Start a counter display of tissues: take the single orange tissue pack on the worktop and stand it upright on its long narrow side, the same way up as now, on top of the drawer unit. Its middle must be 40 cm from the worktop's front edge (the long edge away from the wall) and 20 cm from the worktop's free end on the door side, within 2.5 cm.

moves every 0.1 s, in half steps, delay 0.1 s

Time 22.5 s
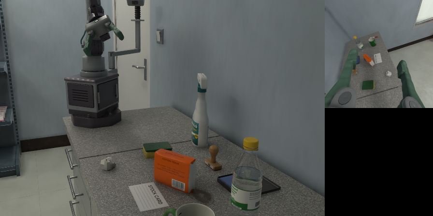C516 R454517484527544415410544494100

hold
R509512493503494503500
R523528479507486509500
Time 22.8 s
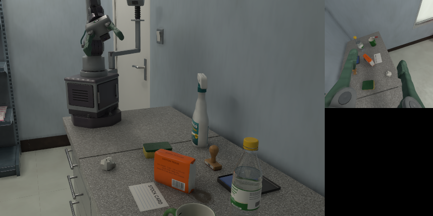C516 R454517484528544415410544494100

R534544468509478514500
R542554465511474517500
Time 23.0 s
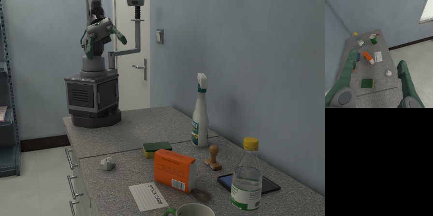C516 R459522480532550419409538487100

R544560464511472517500
R545562462511470517500
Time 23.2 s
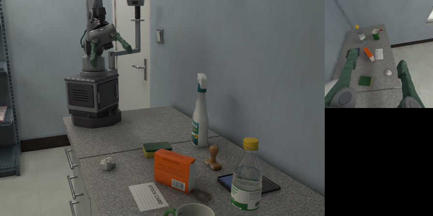C516 R462527477536554424408534481100

R543562461511470517500
R545564462509470516500
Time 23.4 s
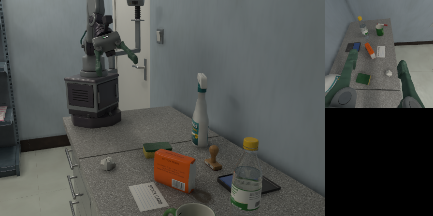C516 R467534472540559430409529472100

R545566462507470516500
R548568461506468517500
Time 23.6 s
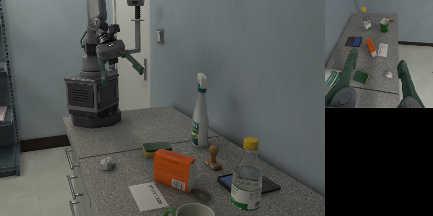C516 R472542468544564437411524462100

R548572461504468517500
R548574461502468516500
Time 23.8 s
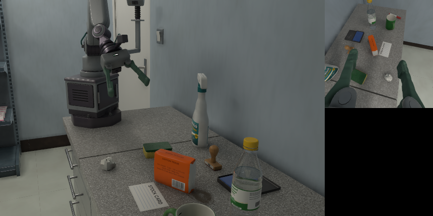C516 R478549464547568444414519452100

R548574459501468515500
R551574458500468517500
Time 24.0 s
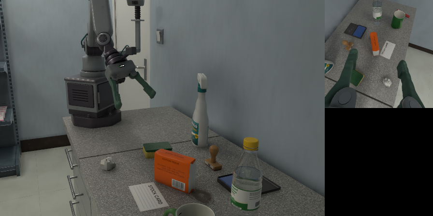C516 R483558459549572450420514442100

R552576460498468516500
R550576459495470513500
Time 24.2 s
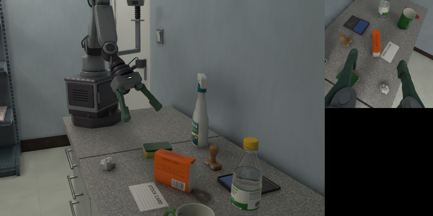C516 R489566455550575456427509432100

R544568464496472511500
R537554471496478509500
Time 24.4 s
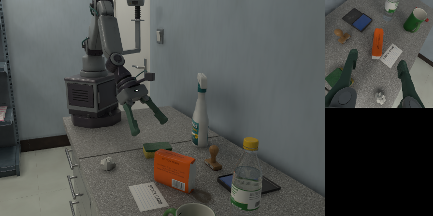C516 R494575451551577460435504424100

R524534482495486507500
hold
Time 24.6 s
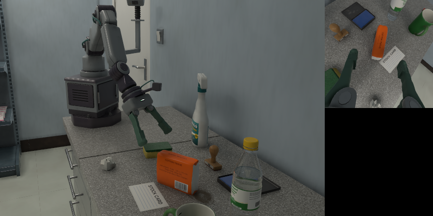C516 R498580448551578463441501420100

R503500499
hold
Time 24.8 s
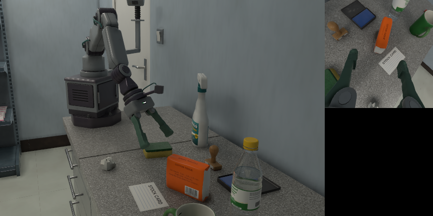C516 R498581448551578463442500419100

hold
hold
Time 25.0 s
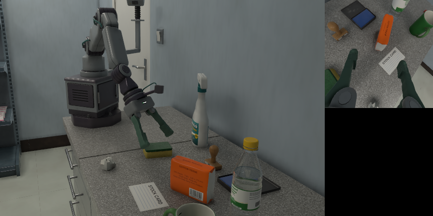C516 R499581448551578463442500419100

R513508490498500495500
R525520480493502491500
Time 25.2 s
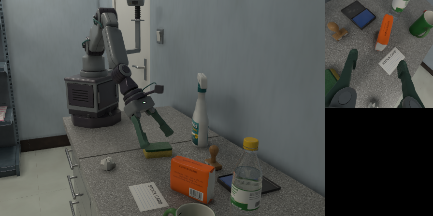C516 R499581447551577463442500419100

R539532470488504487500
R552540460486506482500
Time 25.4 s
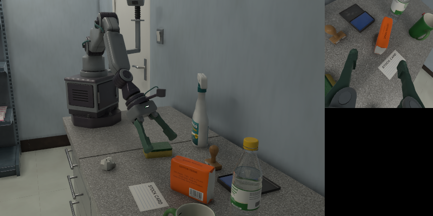C516 R502584445554574460441500419100

R555544457489504485500
R551544458492504488500
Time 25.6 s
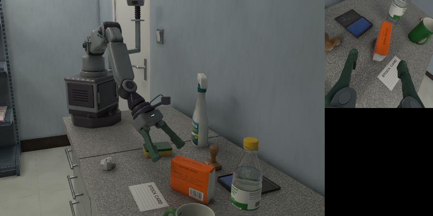C516 R508589441558568456439500421100

R538536468494502493500
R526526478
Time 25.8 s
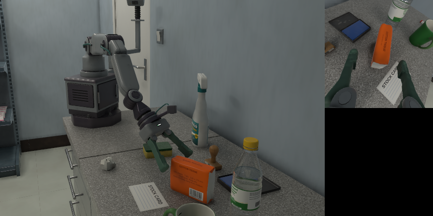C516 R514594437560565453438500421100

R517516485
R511512489500502500480
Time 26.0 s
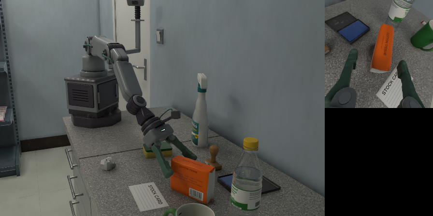C516 R516596435560565453439500421100

R507508492
R504506495
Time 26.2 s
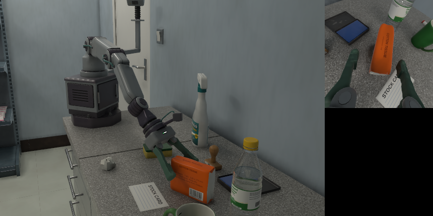C516 R517597434560565453438500422088

hold
hold
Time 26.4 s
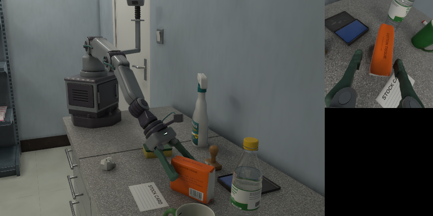C516 R517597433560565453438500422080

hold
R500500500500500500460
R500500500500500500460
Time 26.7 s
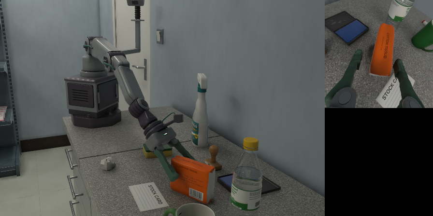C516 R517597433560564453438500422080

R500500500500500500460
R500500500500500500462
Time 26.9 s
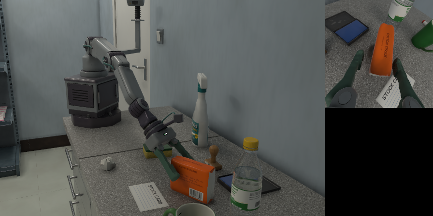C516 R517598433560565453438500422065

hold
hold
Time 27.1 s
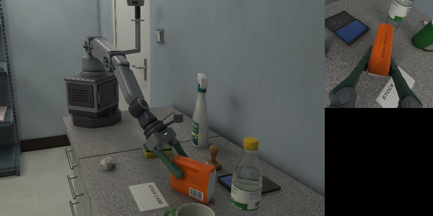C516 R517598433560565453438500422028

R501496498
R501480498
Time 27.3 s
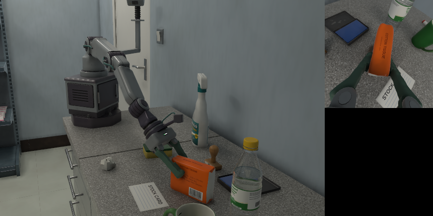C516 R517598433560565453438500422028

R500464500
R500450506
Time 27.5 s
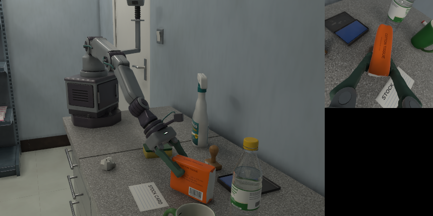C516 R517596433560565453438500422028

R498446510501504503500
R499464508
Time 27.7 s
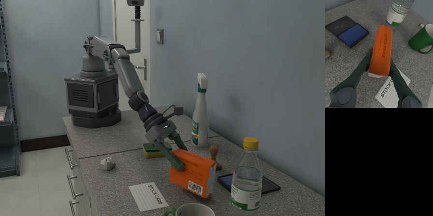C516 R517591434560565453438500422028

hold
hold
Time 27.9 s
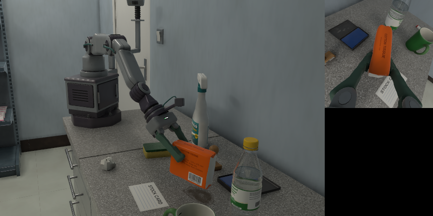C516 R517586435558565452436500423028

hold
hold
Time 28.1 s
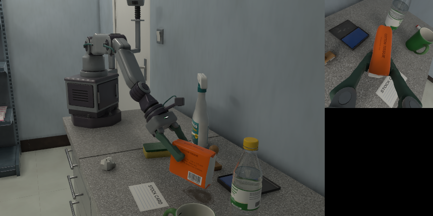C516 R517586435558565452437500423028

hold
hold
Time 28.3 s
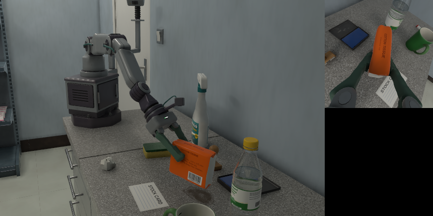C516 R517586435558565452437500423028

hold
R498474516503506503500
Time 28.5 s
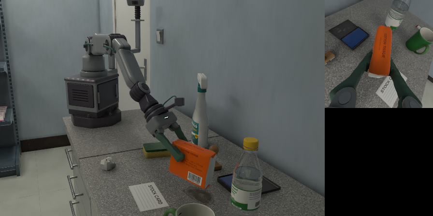C516 R517586435558565452437500423028

R496448537506512507500
R493440555505518508500
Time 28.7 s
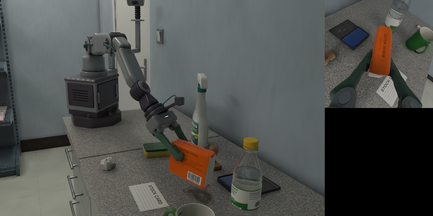C516 R517584436557567451435500424028

R488446570506522511500
R484452584506524511500
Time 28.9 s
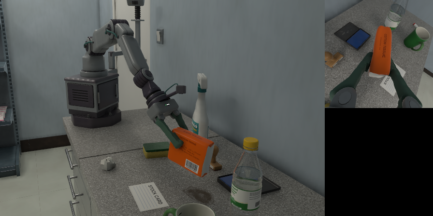C516 R516578442551569449430499428028

R483460594506524511500
R480472589505522510500
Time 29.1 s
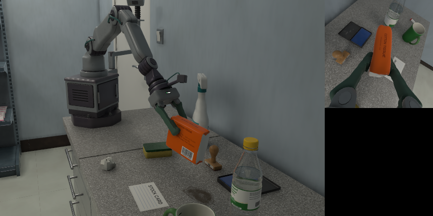C516 R514572450544572447424498435028

R482482573502518507500
R484488563500514504500
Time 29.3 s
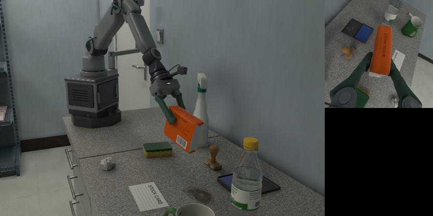C516 R512568460536575445419496442028

R485490565500514504500
R484488580500516504500
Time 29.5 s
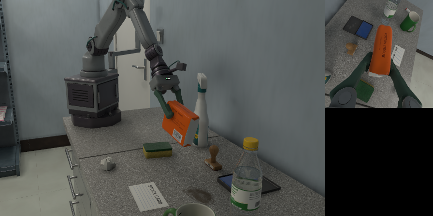C516 R511567467532576443416494446028

R479488597500520504500
R476490605499520504500
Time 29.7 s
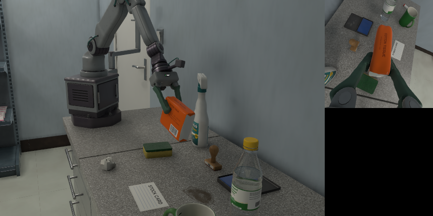C516 R509565475527576441413493451028

R476494605499520504500
R480498606497518501500
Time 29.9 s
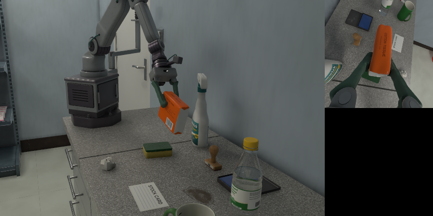C516 R506564487521576438410492458028

R482502607497518501500
R485504606497516501500
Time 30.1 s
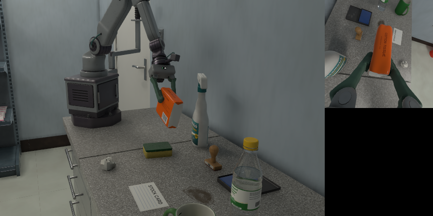C516 R504564498517575436407491465028

R486506606497514501500
R489508605497514501500
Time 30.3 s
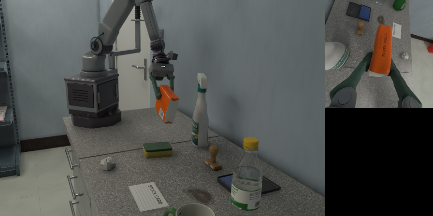C516 R502564510513574434405490470028

R489510605496514499500
R490512608496512499500
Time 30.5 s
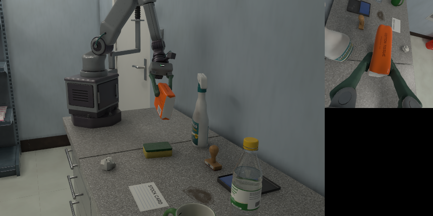C516 R500565521509573433404490475028

R491514606496510499500
R491516606496510499500
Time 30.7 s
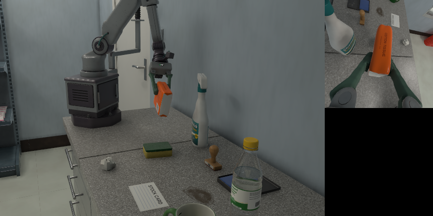C516 R499566533507572431403490480028

R491520606497510497500
R490522603497508497500
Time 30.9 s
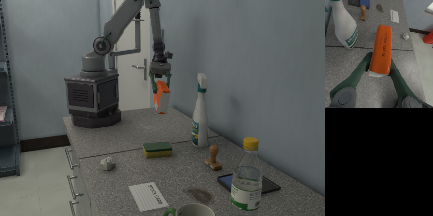C516 R498567545505571429402491484028

R488526603495506496500
R487530604495506496500
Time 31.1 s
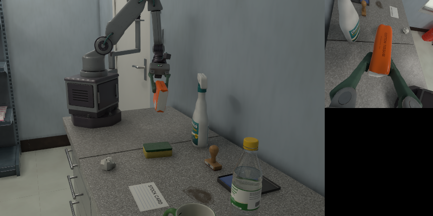C516 R496569556504569428401492487028

R488534603497506497500
R487538600498506495500
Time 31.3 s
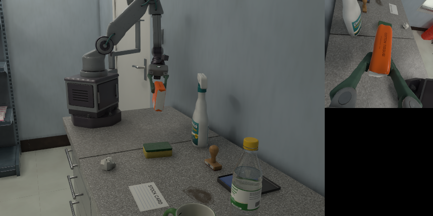C516 R494572568504567426401494489028

R486544596498504495500
R486550585498502495500
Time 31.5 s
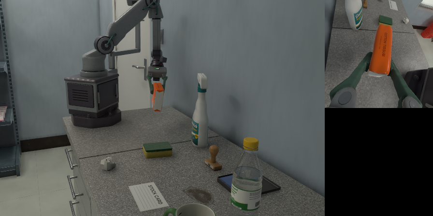C516 R493576579504566425401495491028

R487552572500502496500
R490554558500502496500
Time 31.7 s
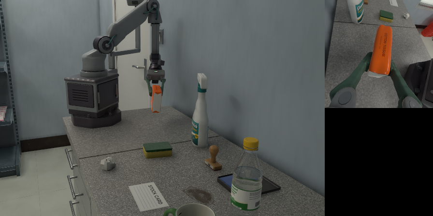C516 R491581588505565424400497491028

R492554542
R496550526
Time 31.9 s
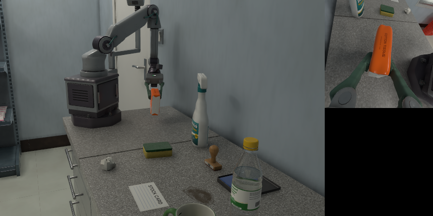C516 R489587595506564423400499492028

R499544514
R499534504
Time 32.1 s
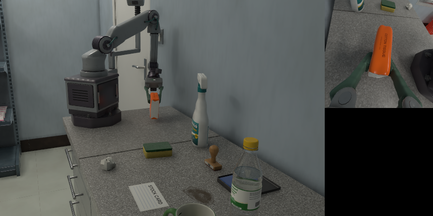C516 R489593598506564423400499492028

R500524500
R500514500
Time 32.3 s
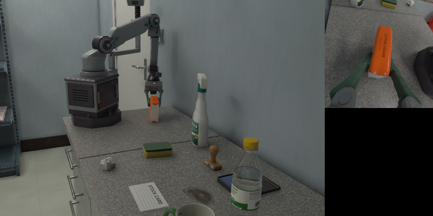C516 R489598598506564423400499492028

hold
hold
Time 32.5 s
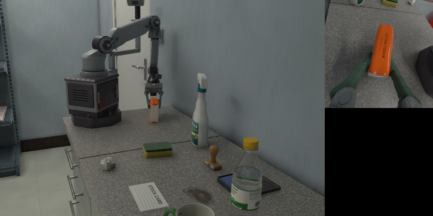C516 R489599598505564423400499492028

hold
hold
R500500500501500498540
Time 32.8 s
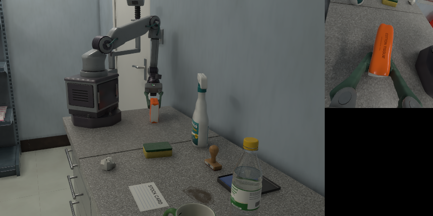C516 R489599598506564424400499492028

R500500500501500498540
R500500500500500500540
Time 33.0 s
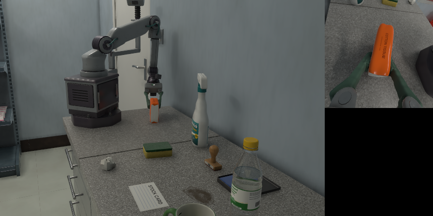C516 R489599598506564424400500492035

R501500498499500502532
hold
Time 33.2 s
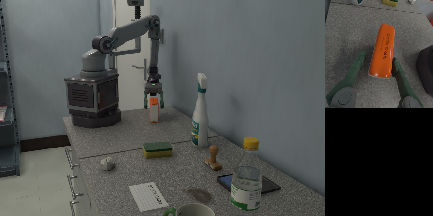C516 R489599598506564424400500492073

R500500500
R500492500500500500525
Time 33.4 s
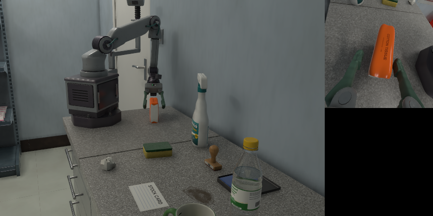C516 R489599598506564424400500492075

R500472500
R501448503501500498500
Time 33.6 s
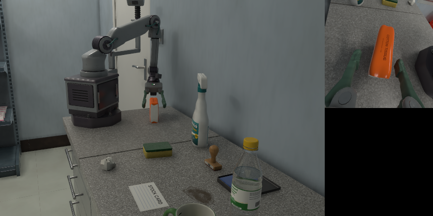C516 R489596598506564424400500492100

R503428503499500497500
R503416503499500497500
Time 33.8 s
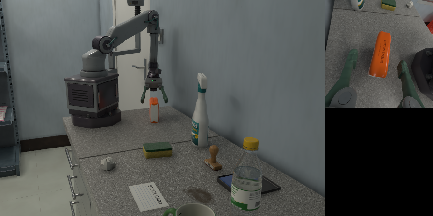C516 R489590598506565424400500492100

R502412505499500497500
R501416503499500497500
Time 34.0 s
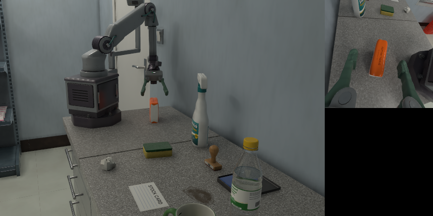C516 R489581599507565424400501492100

R501430503499500497500
R501450503
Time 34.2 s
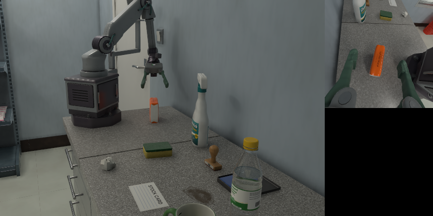C516 R489572599507565424400502492100

R500474500
hold
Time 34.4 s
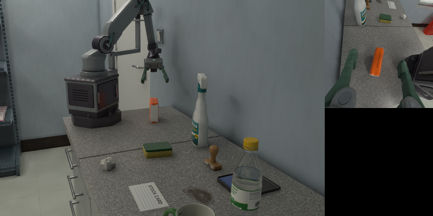C516 R489567600508565424400503492100

hold
hold
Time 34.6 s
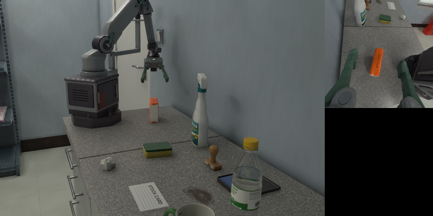C516 R489567599508564424400502492100

hold
hold
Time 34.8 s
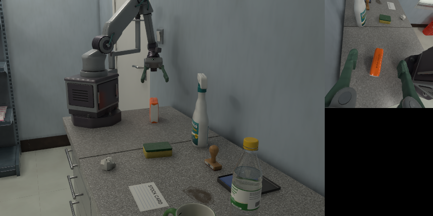C516 R489567599508564424400502492100

hold
hold
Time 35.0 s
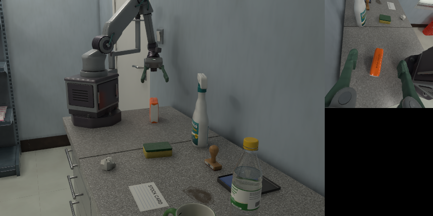C516 R489567599508564424400503492100

hold
hold
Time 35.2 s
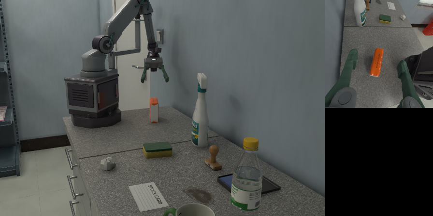C516 R489567599508564424400503492100

done
